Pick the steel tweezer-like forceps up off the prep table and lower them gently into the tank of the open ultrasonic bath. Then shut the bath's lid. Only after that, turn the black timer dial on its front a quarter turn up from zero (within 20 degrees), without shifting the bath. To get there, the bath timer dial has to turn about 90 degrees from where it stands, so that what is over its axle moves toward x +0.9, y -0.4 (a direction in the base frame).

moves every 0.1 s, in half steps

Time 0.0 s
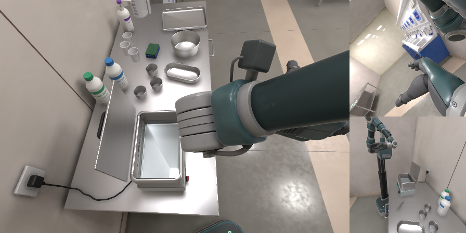C561 R559564292564521574575502434096t515488623i521606624m504606625r487607622l472604602e559501252

R498500496
R498504496
R498516496e500518502
R500532496e500536500
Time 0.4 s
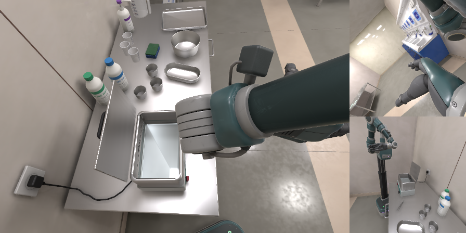C561 R559567292564521574575502434096t515488623i521606624m504606625r487607622l472604602e559502252

R500546496e498548502
R498552498e496548506
R498550496e496548506
R498544496e498544502
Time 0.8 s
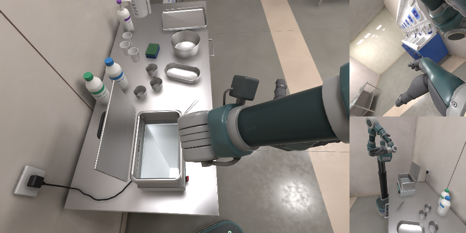C561 R559578292564521574575501434096t515488623i521606624m504606625r487607622l472604602e559512253

R500540496e500542500
R500540496e500542502
R498538496e500542500
R498530498e506540496
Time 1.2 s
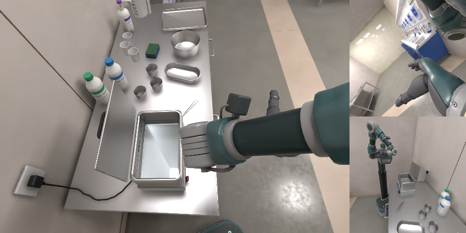C561 R559586292564521574575502434096t515488623i521606624m504606625r487607622l472604602e559521253

Re506524494
hold
hold
hold
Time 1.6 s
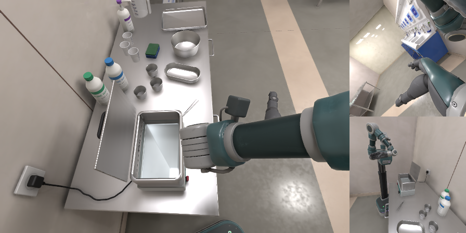C561 R559587292564521574575502434096t515488623i521606624m504606625r487607622l472604602e560523252

hold
hold
Ri499500500m500493500r500499500
Ri497500500m500467494r500480501l501492504
Ri495500500m501445473r501448487l503463506
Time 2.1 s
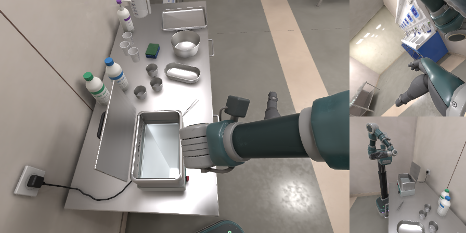C561 R559587293564521574575502434096t515488623i521606624m504602625r487606622l472604602e559523252

Ri495500500m502449457r502437457l507439486
R498500496m502472461r502458447l506447460
Rm501491478r502486461l505473456
Rm500497491r501499487l501496474
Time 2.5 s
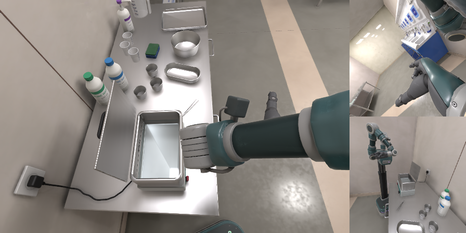C561 R559587292564521574575502434072t515488623i515605624m506544580r490540571l479538572e559523252

Rm500500494r500500498l500500491
Rr500500498
Rr500501497l500500498
Rr500500498l500500498
Rr500500498
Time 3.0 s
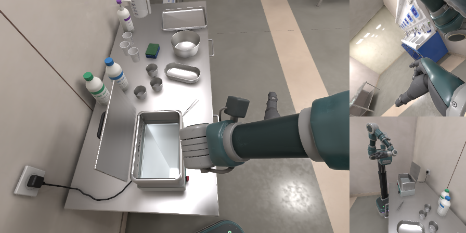C561 R559587292564521574575502434072t515488623i515605624m506544574r490540567l479539562e559523252

R498500498t500505502i500490502l500500498
R496504500502504504500t500510501i500484500
R492510504502508508500t500511501i500484497
R486520510502514512500t500511500i500488490e496516530
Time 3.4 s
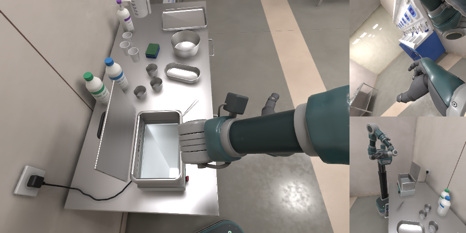C561 R558588293566523572573505432053t515498624i515588623m506544574r490540566l478539560e559524253

R482528516504520518500t500510495i501489483e500524544
R478534522504526524500t500511489i501489487e504530552
R476536524504528526500t500512483i501490492e504532552
R476538522506528526500t500510487i501490499e504532552
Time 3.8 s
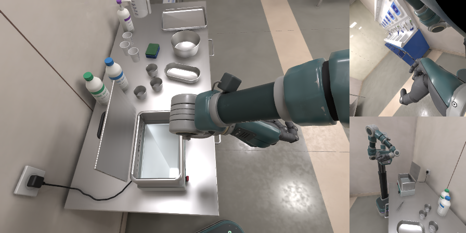C561 R554596298574532560557518420031t516514611i516574608m506544574r490540566l478539560e559530263

R476538522506528526500t501511492i501495500e512536554
R476538524506528526500t501511497i500496500e522546562
R478536526506530526500t500505498i501494498m500500499r500500499l500500499e529552566
R478536528506530524500t500497500i500499500m500499500r500500501e528554562
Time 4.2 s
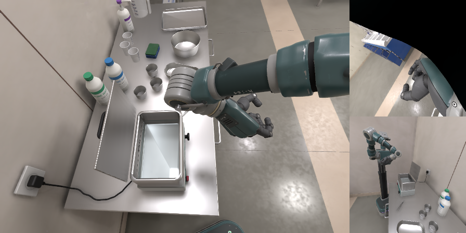C561 R549604304578544545534531411017t516524606i517567607m506544574r490540565l478539560e563538275

R478536526506530524500t500499500r500500501e522550552
R476538526506530524500t501503501m500500501r500500501
R476536526506530522500t501504500l501500500
R478536528506530522500t500505498i501494497m500500499r500500499
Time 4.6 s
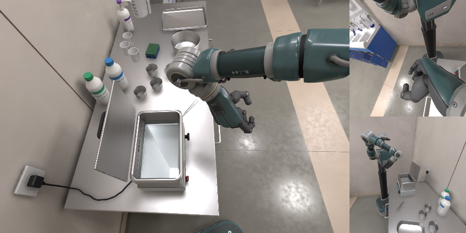C561 R545613309578555530508538408017t517525607i517568608m506543574r490540566l479539559e566547283

R478536528506530522500t500501500i500499500m501500500
R480536530506532522500i500501500e514542530
R480536530506532522500m500500501e518550534
R480536530506532520500e518550532
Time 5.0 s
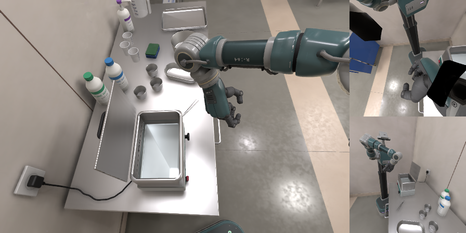C561 R541620315574565517484541410015t517526607i517568607m507543574r490540566l479539559e569555289

R480536530506534520500e518552532
R480536530506534518500e516550528
R480536532506534518500
R480534532504534518500e510546520
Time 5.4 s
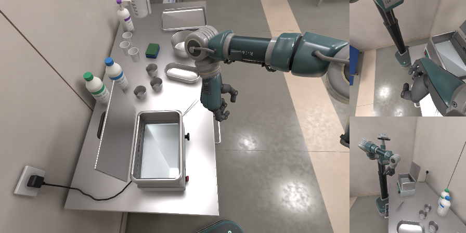C561 R537628322567574502458541419016t517526607i517568607m506543574r490540566l479539559e573564294

R480534532504534518500e514550520
R482536532504534518500
R482536532506534516500
R482534532504536516500
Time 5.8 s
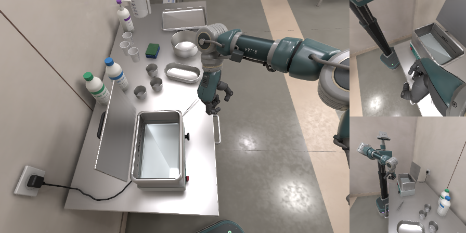C561 R532637330555583488432536436016t517526607i517568607m506543574r490540566l479539559e575573297

R482534534504536516500
R482534534504536514500e508546512
R482532534504536514500e506548514
R484534534502536514500
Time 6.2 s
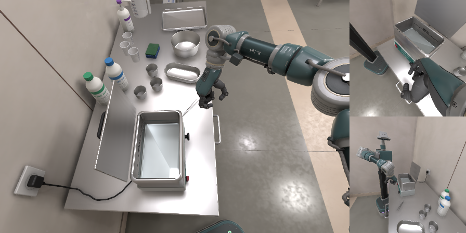C561 R528645337541588477414529458016t517526607i517568607m506543574r490540566l479539559e577581299

R484532534502536514500
R484532534502538512500
R484532534502538512500
R484532534500538512500
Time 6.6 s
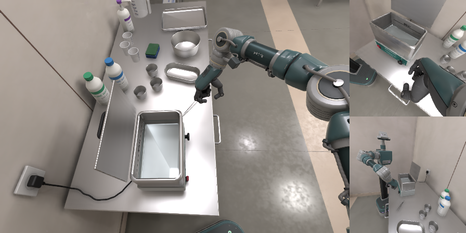C561 R524652345525591468404521482016t517526607i517568607m506543574r490540566l479539559e578588301

R484532534500536512500
R484532534500536510500
R486532534500538510500
R486532534500538510500
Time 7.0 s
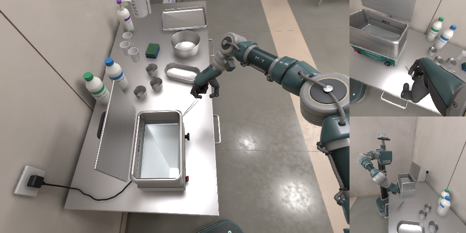C561 R520659353509592463401513509016t517526607i517568607m506543574r490540566l479539559e578594301

R486532534498538510500
R484530534498538510500
R484530534498538508500
R486530534498538508500
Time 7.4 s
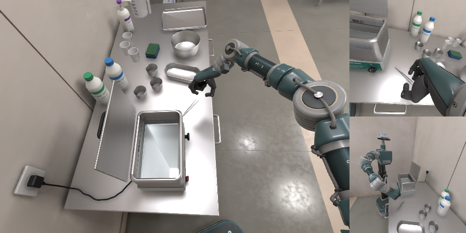C561 R517665360494592461406508532016t517525607i517568607m506543574r490540566l479539559e578601301

R486530532498538510500
R486530532498538510500
R488528530498536508500
R488524526500532508500
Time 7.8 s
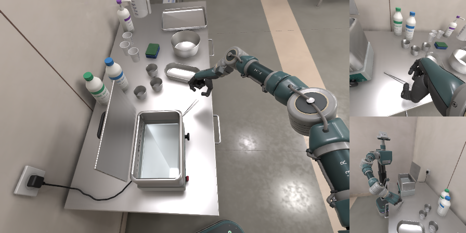C561 R514671367478590463417503556016t517525607i517568607m506543574r490540566l479539559e577607301

R490520518500524506500
R494514510500516504500
R496506504500510502500
hold
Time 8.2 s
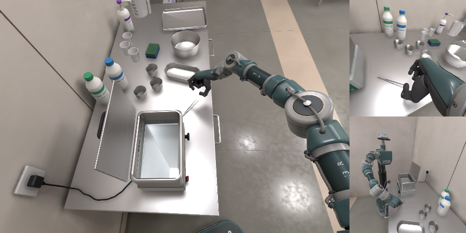C561 R512674371470589466425500567016t517525607i517568607m506543574r490540566l479539559e577609301

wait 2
R498498494
hold
R498496492
R498496490
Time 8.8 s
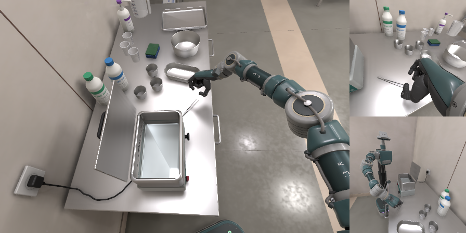C561 R512674371470589466425500567016t517525607i517568607m506543574r490540566l479539559e577609301

R498496490
hold
hold
R496504492
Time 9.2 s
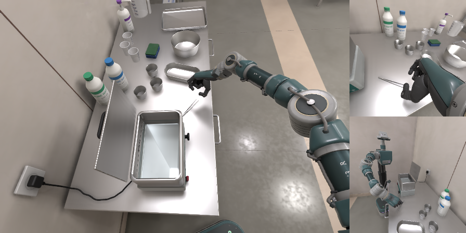C561 R512674371470589466425500567016t517525607i517568607m506543574r490540566l479539559e578608301

R490512488
R480524478
R472534472500498500500
R466548466
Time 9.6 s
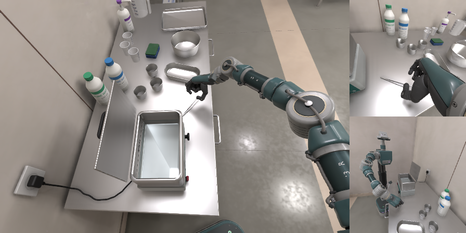C561 R509678368470589466425500566016t517525607i517568607m506543574r490540566l479539559e577610300

R462556462
R466556464502498500500
R476548472
R486534482
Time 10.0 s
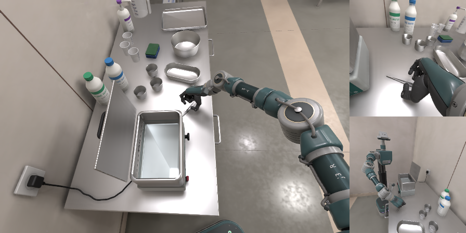C561 R501690362470589466424500565016t517525607i517568607m506543574r490540566l479539559e575616299

R490520488
R496508492
hold
hold
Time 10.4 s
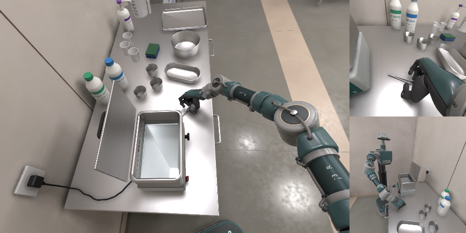C561 R500694361470589466424500565016t517525607i517568607m506543574r490540566l479539559e574618299

R500498496
hold
hold
R500498496
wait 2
R500500498
R498504498498498500500
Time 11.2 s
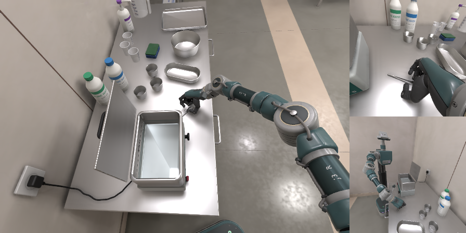C561 R500694361470589466424500565016t517525607i517568607m506543574r490540566l479539559e573618299

R496508496
R494510496
R498512496
R500512494
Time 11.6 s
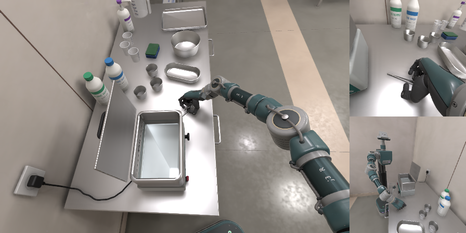C561 R500696361471589465424500565016t517525607i517568607m506543574r490540566l479539559e569622298

R500512494
R500512496
R500514494
R500498494r500500501
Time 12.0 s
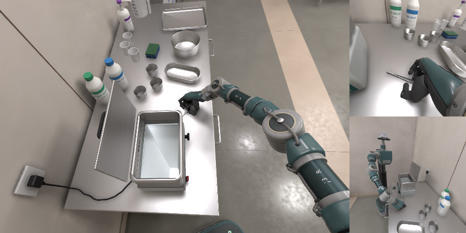C561 R500698361470589465424500565016t518525606i517568607m506543574r490540565l479539559e567624297

hold
hold
hold
hold
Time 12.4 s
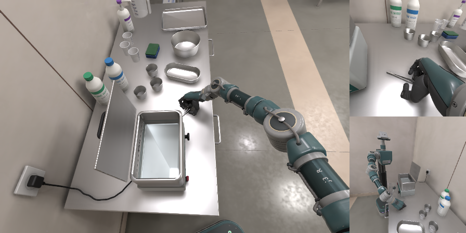C561 R500698361471589465424500565016t517525607i517568607m506543574r490540566l479539559e568624297

hold
Rt500502500i500498501
Rt500505500i500495501
R500498494
Ri500495500
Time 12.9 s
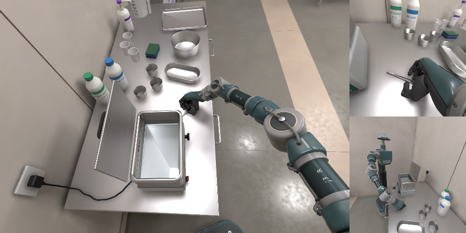C561 R500698361471589465424500565010t517529607i517565608m506543574r490540566l479539559e568623297

Ri501494500
Rt500501500
Rt501502500i501494500
Rt500503500i500494500
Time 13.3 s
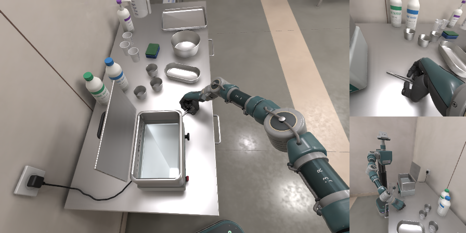C561 R500698361471589465424500565004t518532607i519558608m506543574r490540566l479539559e568623297

Rt500504500i500494500
Rt500504499i501494499
Rt500500499i500498498
Rt501503498i501496497m500501498r500501498l500501499
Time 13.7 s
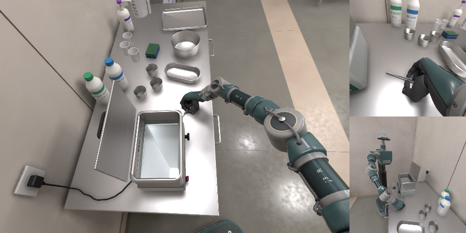C561 R500698361471589465424500565000t517534607i519554609m506543574r490540566l479539559e568623297

Rt501504497i501496496m500500497r500500497l500500497
Ri501496498m500500497r500500497l501500497
Rt500503499i500497499m500500497r500500497l501500497
Rt500502500m500500497r500500497
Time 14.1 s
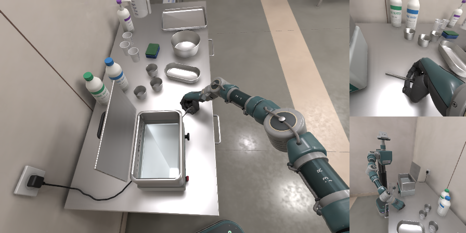C561 R500698361471589465424500565000t518535605i519553607m506544570r490540562l479539556e568624297

Rm500500497r500500497l500500498
Ri501496499m500500497l500501498
hold
R500496494t500503499m500500497r499501499l500501499
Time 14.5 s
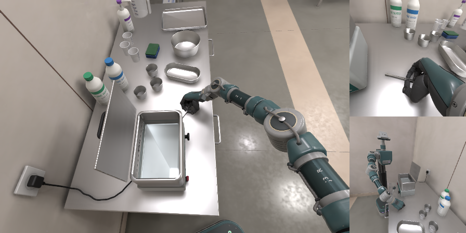C561 R500698361471589465424500565000t518535606i519552608m506544567r491540560l479540554e568624297

hold
R502496494
Rt500504499m500501500r500501499
hold
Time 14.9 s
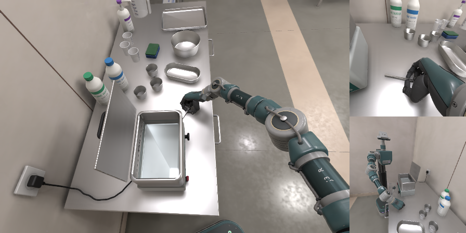C561 R500698361471589465424500565000t517536606i520552608m506544565r490541559l479541553e569623297

hold
R498488496
R498476496
R500454496500498500500
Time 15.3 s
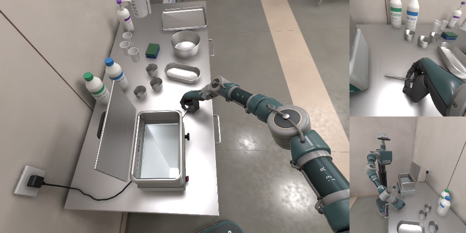C561 R500695361471589465424500564000t517536606i520552608m506544566r490541559l479541553e570621298

R500436496
R500418496500494498500
R498410494500490496500
R496400496498488496500
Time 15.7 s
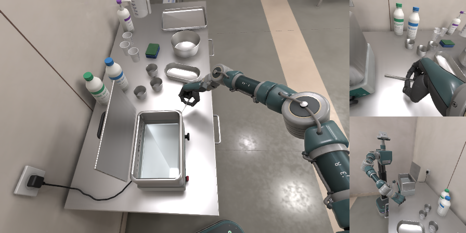C561 R500679361474589463420502561000t517536606i520552608m506544566r490541559l479541553e575610300

R496396496498484494500
R498394496498482494500
R498392494498482494500
R498392494498482494500t501503499r500501499
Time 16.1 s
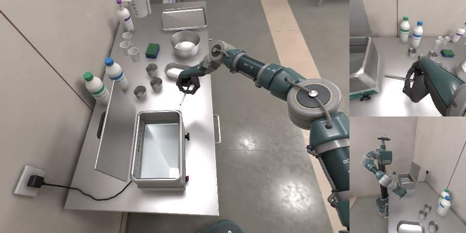C561 R500657361482590459414506551000t517536606i520552608m506544566r490541559l479541553e573599301

R496394490498480494500
R490398478498478492500
R484406460496478492500
R473428434496478492500t502504498i501495497m500500499l500501499
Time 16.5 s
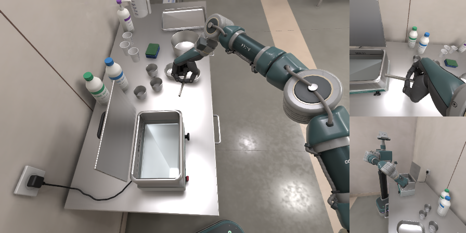C561 R499639357492590456409511539000t518536606i520552608m506544566r490542558l479541553e566589300

R467454414498478492500t502505498m500500498r500501499
R463478402498480494500t502506498i501494496l500501498
R461492398498482494500t501507497i500493495r500501498e514462494
R461502396498484494500
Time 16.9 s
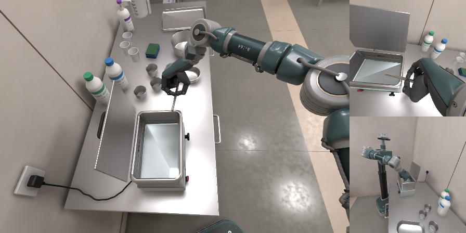C561 R491633336505589455404517524000t518536606i519552608m506544564r490543556l478542551e571579299

R459504398498484494500t501508496i501492495m500501499
R459504398496484496500t501507497i501493496
R459502398498484496500t501506497i501494496
R461502398498484494500t501503499i501496498
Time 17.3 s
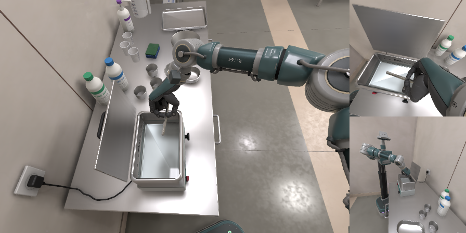C561 R483634316513588454403521512000t518536606i519552608m506545563r490543556l478542551e571574297

R463502402498486494500m500499501r500500501l500500501
R465504412498488496500r500499501
R471502428498488498500m500499502
R480500450498492498500
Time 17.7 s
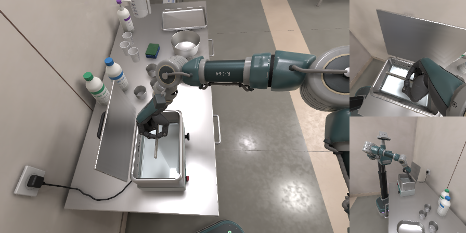C561 R477635299520587454403524503000t519536607i519552609m506544564r490542557l478542552e566570296

R488500468498496498500
hold
R498500492
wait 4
R498500498
R498502498
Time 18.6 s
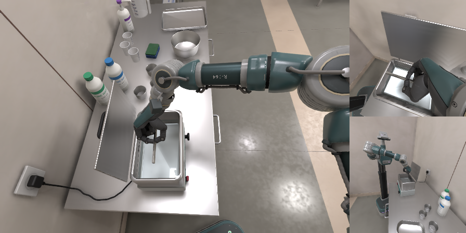C561 R476635297521586454403524502000t519536607i519552609m506544565r490542557l478542552e565570295

hold
hold
hold
R498506498
R498516500502498500500
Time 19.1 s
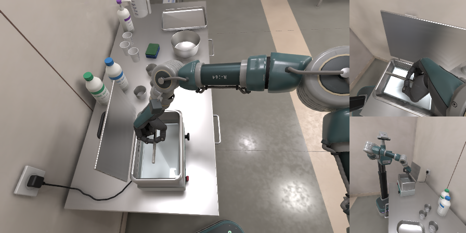C561 R476635297521586454403524502000t519536607i519552609m506544565r490542557l478542552e565570295

R496536502
R492550504500498500500
R492564504500498500500
R494572502
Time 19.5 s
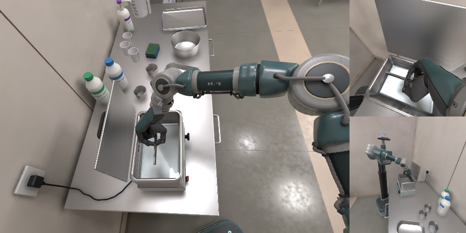C561 R475645298522586455403524500000t519536607i519552609m506544565r490542557l478542552e562576297

R496570500
R498560498
R498554498
R500554498
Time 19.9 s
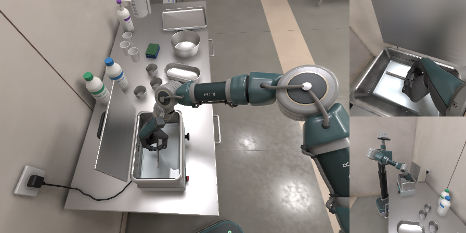C561 R474658299522586455403524500000t519536607i519552609m506544565r490542557l478542552e560583298

R500552498
R500548496
R498536496t499504498r500500501l501499501
R498524496
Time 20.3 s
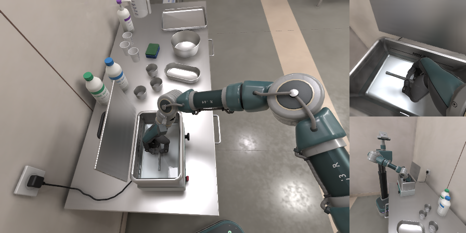C561 R474669299522586455403524500000t519536607i519552609m506544565r490542557l478541552e558589299

R498512498
hold
hold
hold
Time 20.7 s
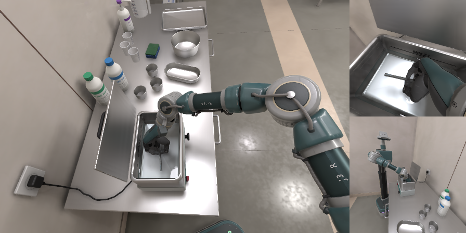C561 R474670299522587455403524500000t517536606i519552609m506544565r490542558l479541553e558590299

R500500496
R500506496
R500510498
R500512498
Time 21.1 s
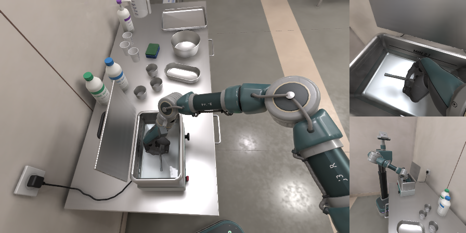C561 R474671299522587455403524500000t517536606i519552609m506544565r490542558l479541553e558591299

R500512496
R500512496
R500512496
R500498496t501505498i501495497
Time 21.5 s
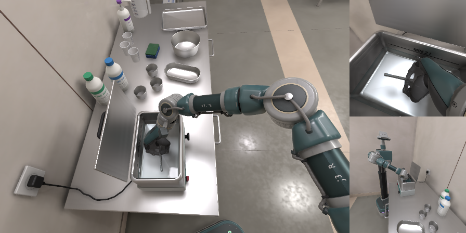C561 R474673299521587455403523500000t517535606i520551608m506544565r490542558l479541553e558592299

Rm500500499r499500499l500501499
hold
hold
hold
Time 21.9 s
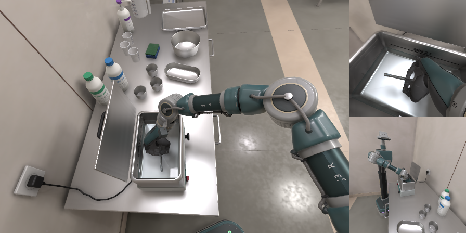C561 R474673299522587455403524500000t518536606i520551608m507544564r490542557l478542552e558592299

hold
Rt500504498i500497497m500500501
Rt500500499i499503499m500500504r501499502l501498502
Rt500495500i499511499m500501507r500498507l501497504
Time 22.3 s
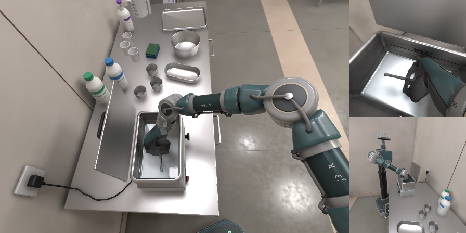C561 R474672299522587455403524500000t517536606i520552608m507544564r490542557l478542552e558592299

Rt500492502i498513500m500501507r500499505l500499504
Rt500492502i498512500m500500506l500499503
Rt500497500i498509500m500499504r500500502
Ri498507500r500500502l500500502
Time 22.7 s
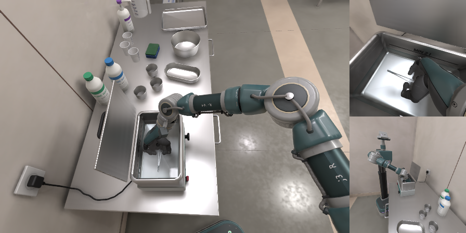C561 R474672299521587455403524500013t517527608i518565607m507544573r490541563l478539557e558592299

Rr500500502l501500502
R498498498i499503501r500500502
R498488498l501500502
R498466498i499500502
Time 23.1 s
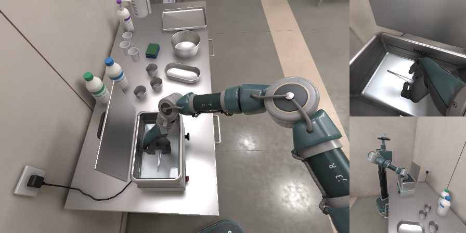C561 R474671299521587455403524500014t517528607i517570607m507544574r490540565l479539559e558591299

R500440496i500497501
R502418498500500502500
R502406500502500504500i501497499
R506398506504500510500
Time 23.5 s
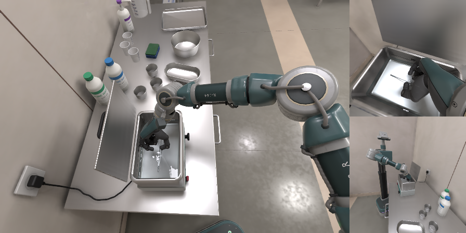C561 R474656299520587455403523500012t517528607i517567608m507544574r490540566l479539560e561582298

R512396514508498516500
R516400520510498522500
R516412520510500524500
R514430516508500520500
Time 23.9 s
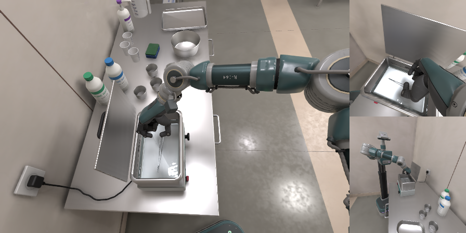C561 R477636303508592461400509501012t517528607i518566608m507544574r490540566l479539560e572573297

R508454510506500514500
R502476504504500508500
hold
R500498498
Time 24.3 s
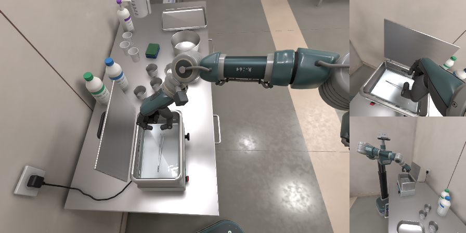C561 R478630305501594465400501501012t517528607i518566608m507544574r490540566l479539560e577571297

R500500496
hold
hold
hold
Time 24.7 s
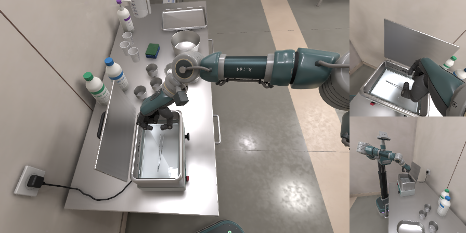C561 R478630305501593464400501501012t517528607i518566608m507544574r490540566l479539560e577571297

hold
hold
hold
hold
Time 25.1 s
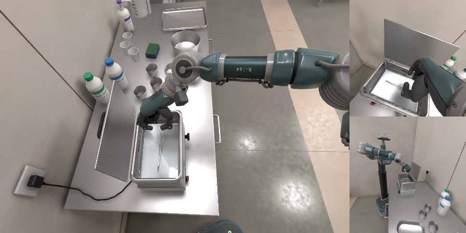C561 R478630305501593464400502501012t517528607i518566608m507544574r490540566l479539560e577571297

hold
hold
hold
hold
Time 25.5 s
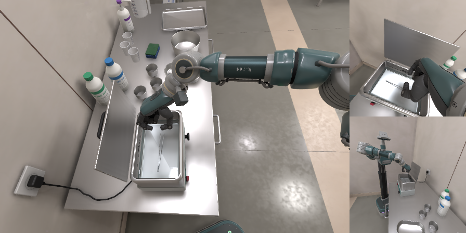C561 R478630305501593464400502501012t517528607i518566608m507544574r490540566l479539560e577571297

hold
hold
Rt500498503i499503505m499500503
Rt500488513i500515515m499503520
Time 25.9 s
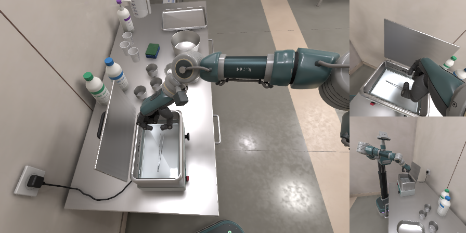C561 R478630305501593464400502501012t517528607i518567609m506544575r490540566l479539560e577571297

Rt501474517i501530517m498525542
Rt499468513i504532510m500549545
Rt500472504i506523501m501557529
Rt498485500m502537509
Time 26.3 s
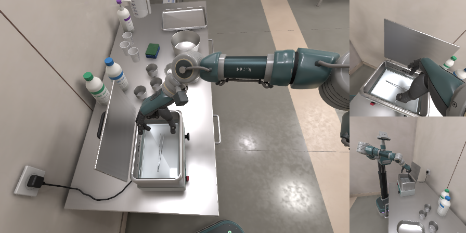C561 R478630305501593464400502501085t517495625i521602625m505587625r490540566l479539560e577571297

Rt498493498i503504499m501519500
Rt498497499
hold
hold
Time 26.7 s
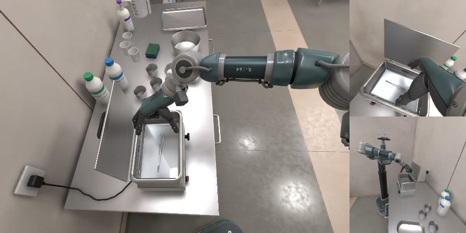C561 R478630305501593464400502501096t515488623i524606624m506606625r490540566l479539560e577571297

hold
hold
R496490500t500507501i500494501m500497500
R494480504502500502500t500513501i500488501m500492500
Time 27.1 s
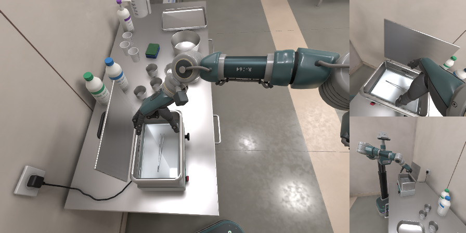C561 R478629305501593464400502501096t515489623i524604624m506606625r490540566l479539560e577571297

R488464512504500506500t500516501i500485501m500487500
R482448518504500510500t500514500i500487500m500487500
R476430526506500514500t500513500i500488500m500488500
R472418532506500516500t500513500i500488500m500488500
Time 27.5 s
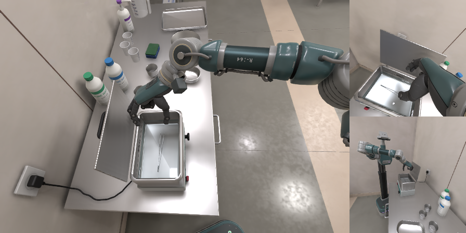C561 R475621309496594467400496501070t515506624i523588625m506592625r490540566l479539560e576569296

R470412534508500516500t500506500i500489500m500488500
R466412534508500516500t500504500i500495500m500489500
R456418534506500516500t500503500i500496500m500495500
R442432532504500514500m500496500
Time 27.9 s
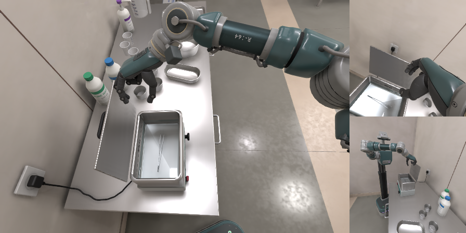C561 R467601318484595472401483500047t515515624i523577625m506577625r490540566l479539560e569567295

R424458527504500508500t500499500i500499500m501500500
R414486521t500504500i500498500m500497500l500500499
R430518511t500501500i501500500m500499500l500501500
R456540506t500504500i500498500m500498500l500500499
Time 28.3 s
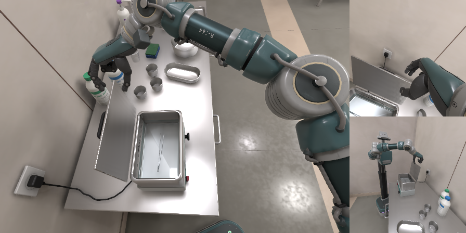C561 R451597323481595473402480499042t515518624i524575625m506575625r490540566l479539559e549571291

R486548504t499500500i500501500m500501500l500500501
R500546500
R504536496m500501500
R502524496
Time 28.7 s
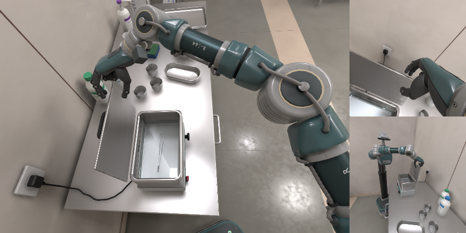C561 R449606324481595474402480500042t515518624i524575625m506576625r490540566l478539560e548575293

R500514496
hold
R500500496500500502500
hold
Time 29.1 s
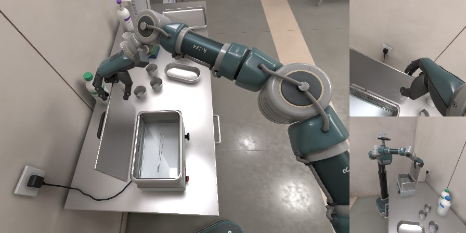C561 R449608324480594474402479500043t515518624i524575625m506576625r490540566l478539560e549576293

hold
hold
hold
R510498494t500505500i500495500m500495500
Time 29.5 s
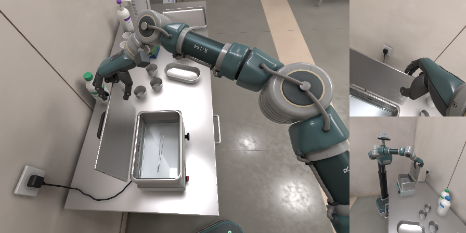C561 R449608324480594474402479500043t515518624i524575625m506576625r490540566l478539560e550576293

R520498494
R534496496502500500500i500495500m500495500
R542498496502500502500t500504500i500496500m500496500
R550498498502500506500t501502500i500498500m500499500l501500499
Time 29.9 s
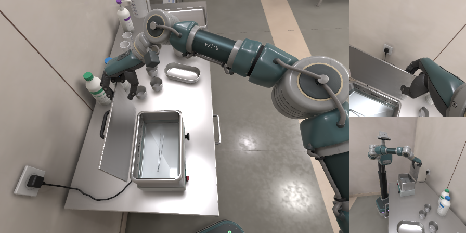C561 R455608324479594474402479499032t515523624i524570626m506570625r490540566l478539560e558574295

R556502498500500512500t501507499i499497499m500498499r500500498l501500498
R564508497500500518500t501513497i499493498m500494498r500500497l501500497
R570520497500500522500t501513497i499492498m500493498r500500497
R572530499500502526500r500500497l501500497
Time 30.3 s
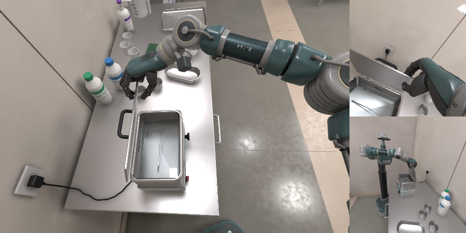C561 R468610324468591475406467499015t516535622i523563624m506564623r490540563l479539557e577578299

R570540499498500528500t499491503i501505502m500504502r500500502l500500502
R566550497498500526500t499488503r500500502l500500502
R560558498500500522500t499488503l500500503
R552562498500500518500t499493500r500500502
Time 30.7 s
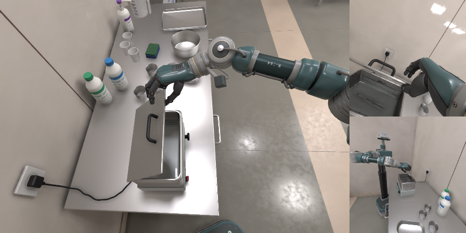C561 R480618324453585475413452500027t515526625i524568626m506567625r490540564l479539558e596592299

R544564498500500516500t500497500l500500501
R534564498500500510500
R526562498500500504500t500502500
R520554496
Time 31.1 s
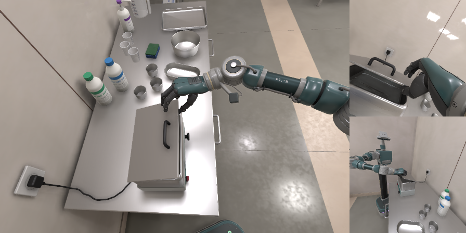C561 R489633324445580475418443500033t515520625i524568626m506568625r490540566l479539560e604603297

R516546496t500504500
R514536496t500505499
R512528498t501505499
R510520498500500500500t501505499
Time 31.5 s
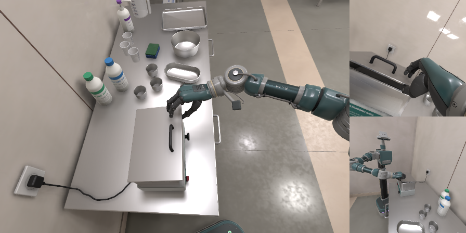C561 R493641324445579474418443500030t515524625i524568626m506568625r490540566l479539560e606608296

R508514498
R508512496
R506508496
R506508496
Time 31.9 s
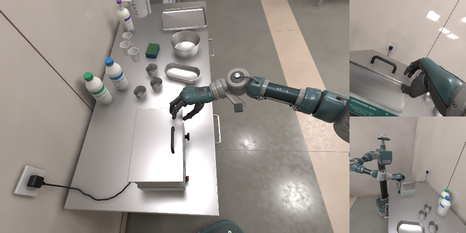C561 R495644324445579474418443500028t515525624i524568626m506568625r490540566l479539560e608609295

R506510498t500503500
R508510498t500501500
R508508498t500499500
R506504496t500498500
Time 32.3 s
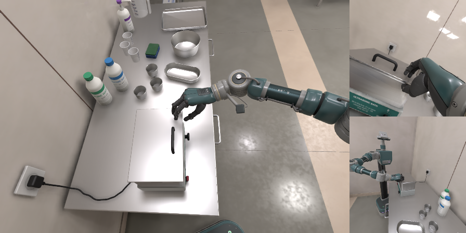C561 R496646324445579474418443500026t515527624i524568626m506568625r490540566l479539560e609611294

hold
hold
hold
R506498498498502500500t500495500i500505500m500505500
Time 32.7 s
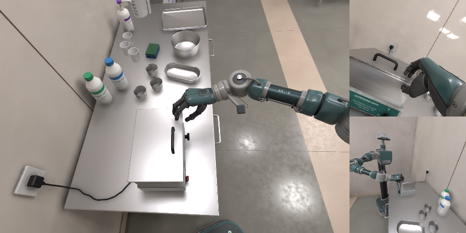C561 R497646324445579474418443500028t515526624i524568626m506568625r490540566l479539560e609611294

R516498498496506500500t500492500i500507500m500508500
R534500498492514500500
R546502498488520502500
R550508498484526502500
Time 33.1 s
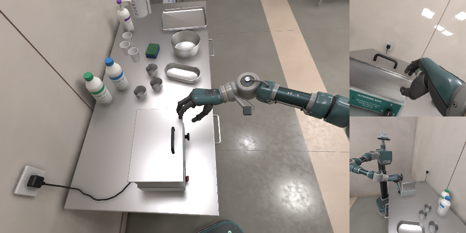C561 R503646324442578475419443510043t515518624i524575626m506576625r490540566l479539560e616611291

R542514498480530502500
R528520498478532502500
R516526496480532502500
R510530496480534502500
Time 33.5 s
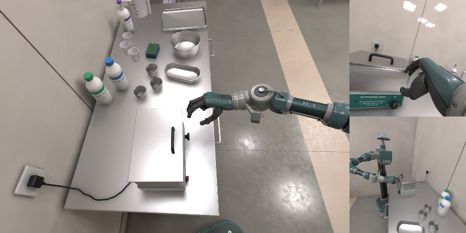C561 R509650324435573478425444536043t515518624i524575626m506576625r490540566l479539560e625612285

R508530496480534502500
R510530496480532500500
R510528494480532500500
R510530496478532502500
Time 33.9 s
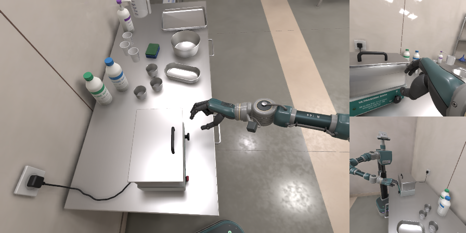C561 R511656324430569483438451561043t515518624i524575626m506576625r490540566l479539560e630615281

R510530496478532502500
R510530496480532502500
R508528494482534502500
R508530494482534502500
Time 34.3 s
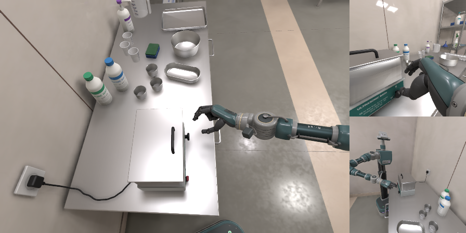C561 R513662324425565490455461580043t515518624i524575626m506576625r490540566l479539560e632620277

R506534492484534504500
R502540492490534506500
R498546490500534508500
R494546490514532508500
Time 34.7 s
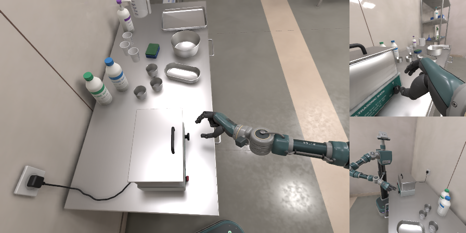C561 R514669324422562502475466591043t515518624i524575626m506576625r490540566l479539560e632633271

R490548490524528508500
R488546490530524510500e467606432
R488544490532520510500
R488538490530518508500
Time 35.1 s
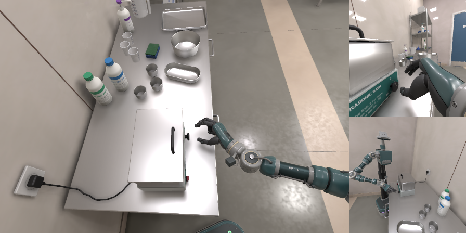C561 R512678323420554527495450586043t515518624i524575626m506576625r490540566l479539560e626655258

R488532490526514504500
R490522492518510504500
R494512494512506502500
R496504496
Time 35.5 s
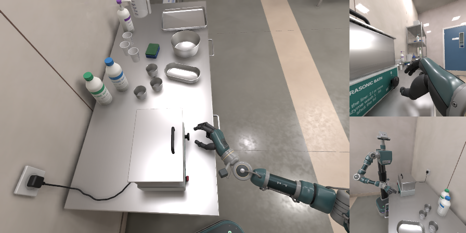C561 R510684323422546542505437577043t515518624i524575626m506576625r490540566l479539560e620665249

hold
hold
hold
R500498498
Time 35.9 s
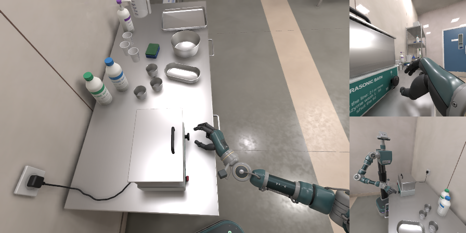C561 R509684323422545543505436576043t515518624i524575626m506576625r490540566l479539560e619665249

R498498498
R494500498
R490502498
R488502496
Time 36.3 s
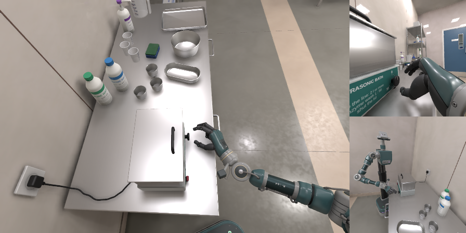C561 R509684323422545543505436576043t515518624i524575626m506576625r490540566l479539560e618666249

R488502496
R488502496
R488502498
R486502498
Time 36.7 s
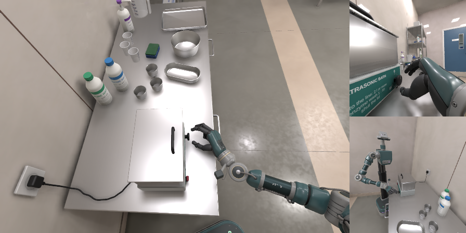C561 R507685322422545543505436576043t515518624i524575626m506576625r490540566l479539560e616667249

R486502498
R488502496
R488500496500502502500
R488500498
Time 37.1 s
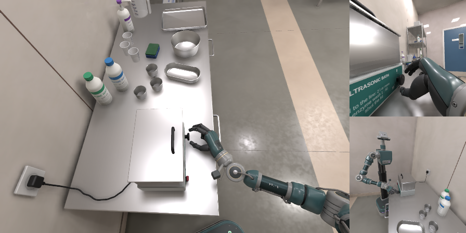C561 R504685322422545544506436576043t515518624i524575626m506576625r490540566l479539560e614668249

R486498498500500500500
R486498498
R488500496
R490500496
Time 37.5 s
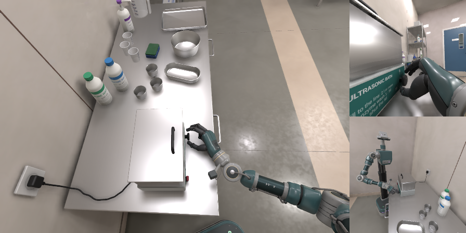C561 R501685323422545544506436576043t515518624i524575626m506576625r490540566l479539560e612669249

R492500498
R494498498
R494500498
R494498496
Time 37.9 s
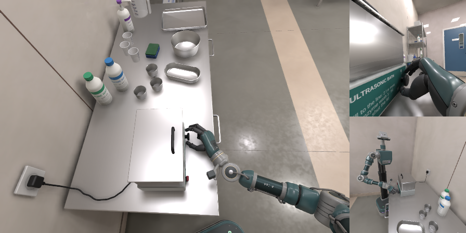C561 R500685323422545544506436576043t515518624i524575626m506576625r490540566l479539560e611670249

R498498498
Ri500501500
R500500498
Ri500501499
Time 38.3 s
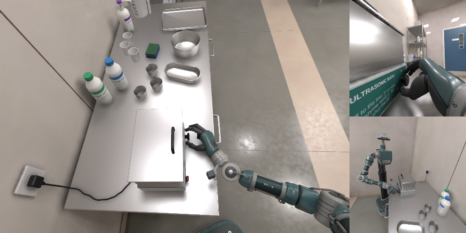C561 R500685323422545544506436576043t515518624i523575626m506576625r490540566l479539560e610670249

hold
hold
hold
R500498496i500500501
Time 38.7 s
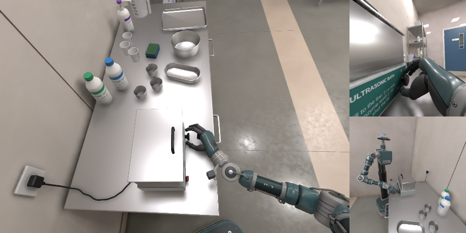C561 R500686323422545544506436576044t515518624i523576625m506576625r490540566l479539560e611670249

hold
hold
hold
Rt500503500i500496500m500497500
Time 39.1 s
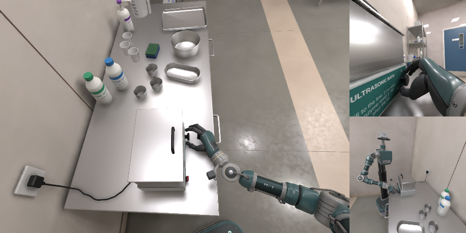C561 R500685322422545544506436576044t515518624i523576626m506576625r490540566l479539560e611670249

Rt500505500i500494500m500495500
Ri500494500m500495500
Rt500504500i500494500m500495500
Rt500504500i500494500m500495500
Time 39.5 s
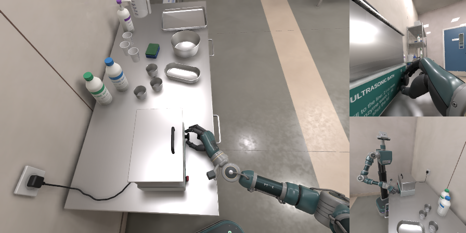C561 R500685322422545544506436576034t515522624i523570626m506571625r490540566l479539560e611670249

Ri500494500m500495500
Rt500499500i500493500m500495500
R500498498i500493500m500495500
Ri500498499m500494500
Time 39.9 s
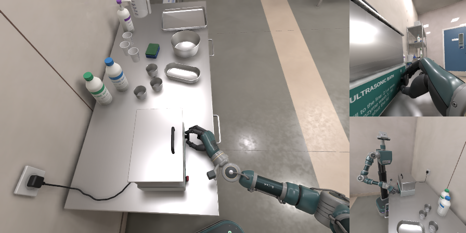C561 R500685323422545544506436576028t515522624i524564626m506565626r490540566l479539560e611670249

Rt500501500i500497499m500499500
Rt501515497i499490497m500494497r500500499l500500499
Rt502528492i498484495m499488494r500500497l501500497
Rt503536487i497480493m499484492
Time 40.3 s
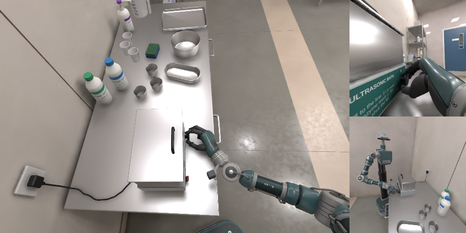C561 R500685323422545544506436576024t516523624i524562626m506563625r490540565l478539559e611670249

Rr500500497
Rt503535486i496480492m499484492r500500497l501500497
hold
R498498498m500484493r500500497
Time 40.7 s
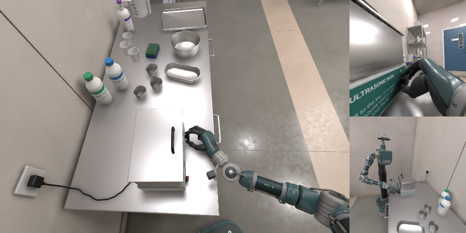C561 R500685323422544544506436576021t516525624i524561626m505562625r490540561l479539555e611670249

Rr500500497l500500498
R500498498496500500500
R498498498492500500500
R498498498484500498500r500501498l500501498
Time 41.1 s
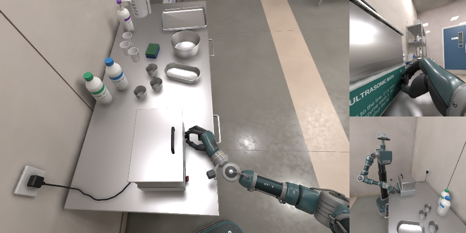C561 R500685323422545543507437577022t516525624i524561626m507562625r490540559l479539553e611670249

R498496500478498498500
R498496500470498498500
R498496500464500500500i497482493r499501499l500501499
R498496500460500500500
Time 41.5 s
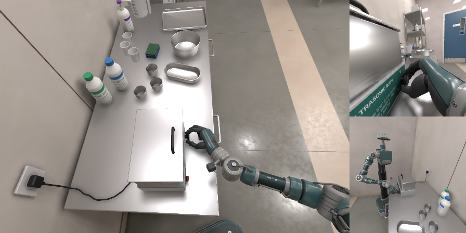C561 R500685323422552535506451587022t515524624i524559625m507562625r491541557l479540551e613666254

R498496500460498498500
R498496500460498498500t506536486i496484494m498484492r500502499l500501500
R498496500460500498500
R498496500460500500500
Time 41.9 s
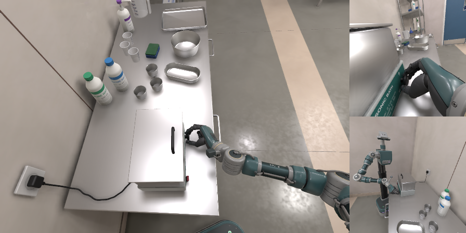C561 R500686323422560520507477597021t514524624i525558625m506561625r490542556l478542551e614659264

R500496500460500500500
R500498500460498500500
R498498500460498498500t508536486
R498498500460500498500
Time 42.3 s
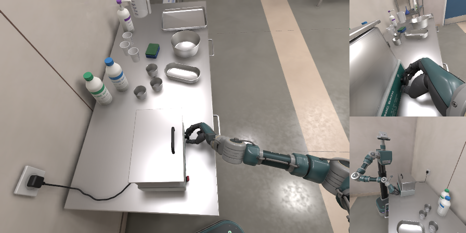C561 R500686323423563500507508599021t514524624i525558625m505561624r490543556l478542551e615652271

R498498500460500500500
R498498500460500500500
R498498500460498500500t509537485
R498500500460498500500
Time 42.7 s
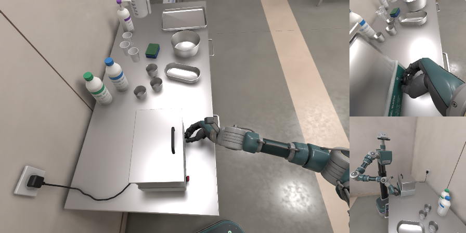C561 R500686323423562486508532595021t514524624i525559625m505561624r490543556l478542551e613646277

R498500500460500500500
R498500500460500498500
R498500500460498500500
R500500500460498500500
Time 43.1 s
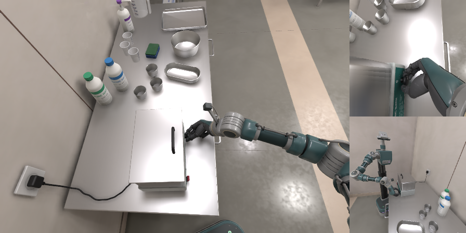C561 R501686323423554467507559580021t515525624i525559625m505561624r490543556l478542551e610643281

R500500500460500500500
R500502500460500500500t509536485i495483493
R500502500462500502500
R500502500466500502500
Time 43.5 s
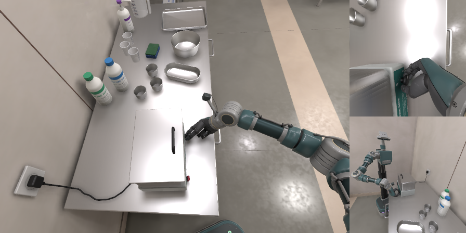C561 R501687323423543453507579561021t515525624i523560625m504561624r490543556l478542551e606643283

R500500500470500500500
R502500500478498500500
R502500498486498502500t504534486i498481493m501486493
hold
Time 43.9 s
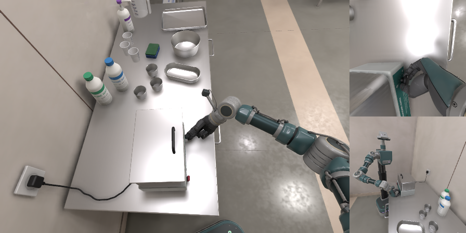C561 R501687323423534446505588548019t520526624i523560625m504560624r490543556l478542551e602643284

R500498498
Rt500534487
hold
hold
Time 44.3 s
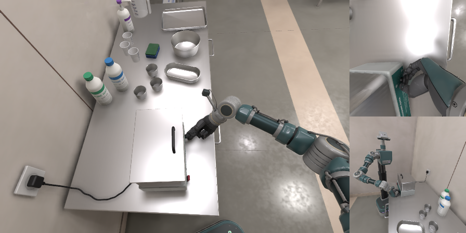C561 R501687323423534446506588547019t521526624i525560626m505560624r490543556l478542551e602643284

Rt498534487
Rt498526491i496485495m500490496
R500496498500500500500t499509498i499495499m500496499
R502496498500500496500t500499500i500501500m500501500
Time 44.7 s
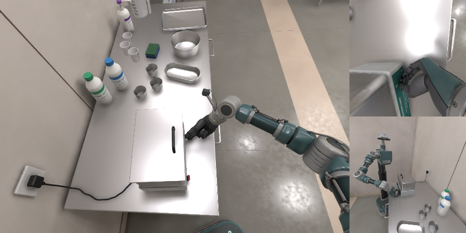C561 R501687324423534446506588547020t521526624i525560626m505561625r490543556l478542551e602643284

R502494496500500494500t501499500
R502492496500500492500t501498500i500502500m500501499
R506492496502500494500t501497500i500501500m500501499
R508494498506500496500t500493500i499505499m500504499r500499501l500499501
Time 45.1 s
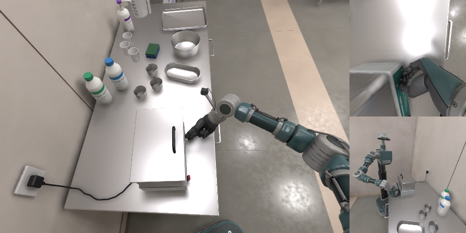C561 R502686324425538446510587547026t520525624i526565626m505565625r490543556l478542551e602642285

R518494498512500496500t497488500i500512498m501510499r500499502
R530492498516500496500t495491500i499511498m501512500r500499505l501498505
R548484496520500500500t496498501i498508499m501508501r500499504l501499503
R560478498522500506500t497503500i498501500m501502501r500499507l501499506
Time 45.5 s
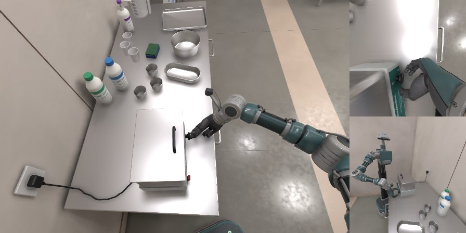C561 R508684324425544450511582556048t517515624i525578625m506576625r490541560l478540555e609640284

R560476498520500510500i499498501
R552478498516498510500i500497501r500499504l500499504
R534484498512498506500m500499500r500500502
R520490498508500504500
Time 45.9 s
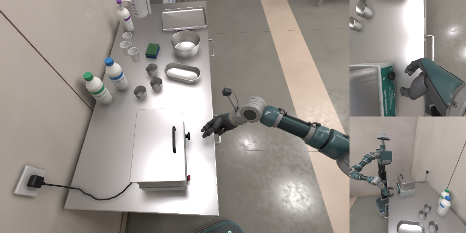C561 R519680324423546455506575566043t515518624i524575626m507575625r490540565l478539559e621637278

R508496498r500500501
hold
hold
hold
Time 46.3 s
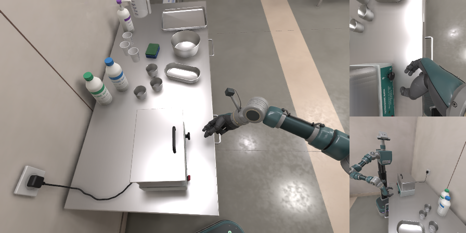C561 R520680324423546456506574567042t515518624i524575626m507575625r490540566l478539559e623636277

hold
hold
hold
hold
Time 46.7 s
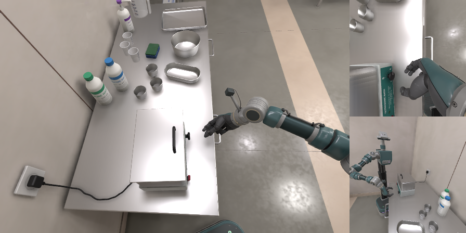C561 R520680324423546456506574567042t515518624i524575626m507575625r490540566l478539559e623636277

hold
hold
hold
hold
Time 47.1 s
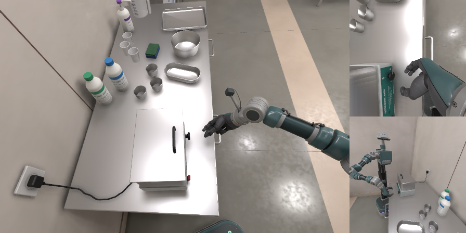C561 R520680324423546456506574567042t515518624i524575626m507575625r490540566l478539559e623636277

hold
hold
hold
hold
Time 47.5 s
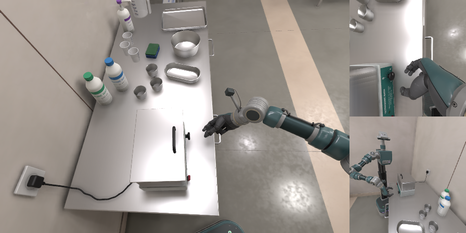C561 R520680324423546456506574567042t515518624i524575626m507575625r490540566l478539559e623636277

hold
hold
hold
hold
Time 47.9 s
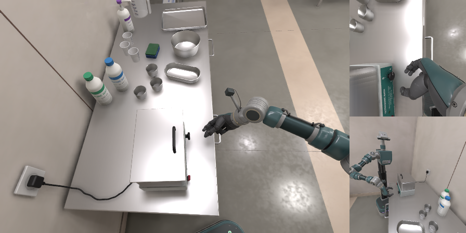C561 R520680324423546456505574567042t515518624i524575626m507575625r490540566l478539559e623636277

hold
hold
hold
hold
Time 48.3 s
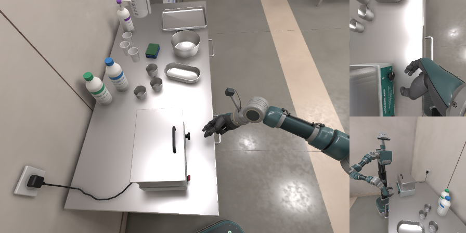C561 R520680324423546456506574567042t515518624i524575626m507575625r490540566l478539559e623636277

done
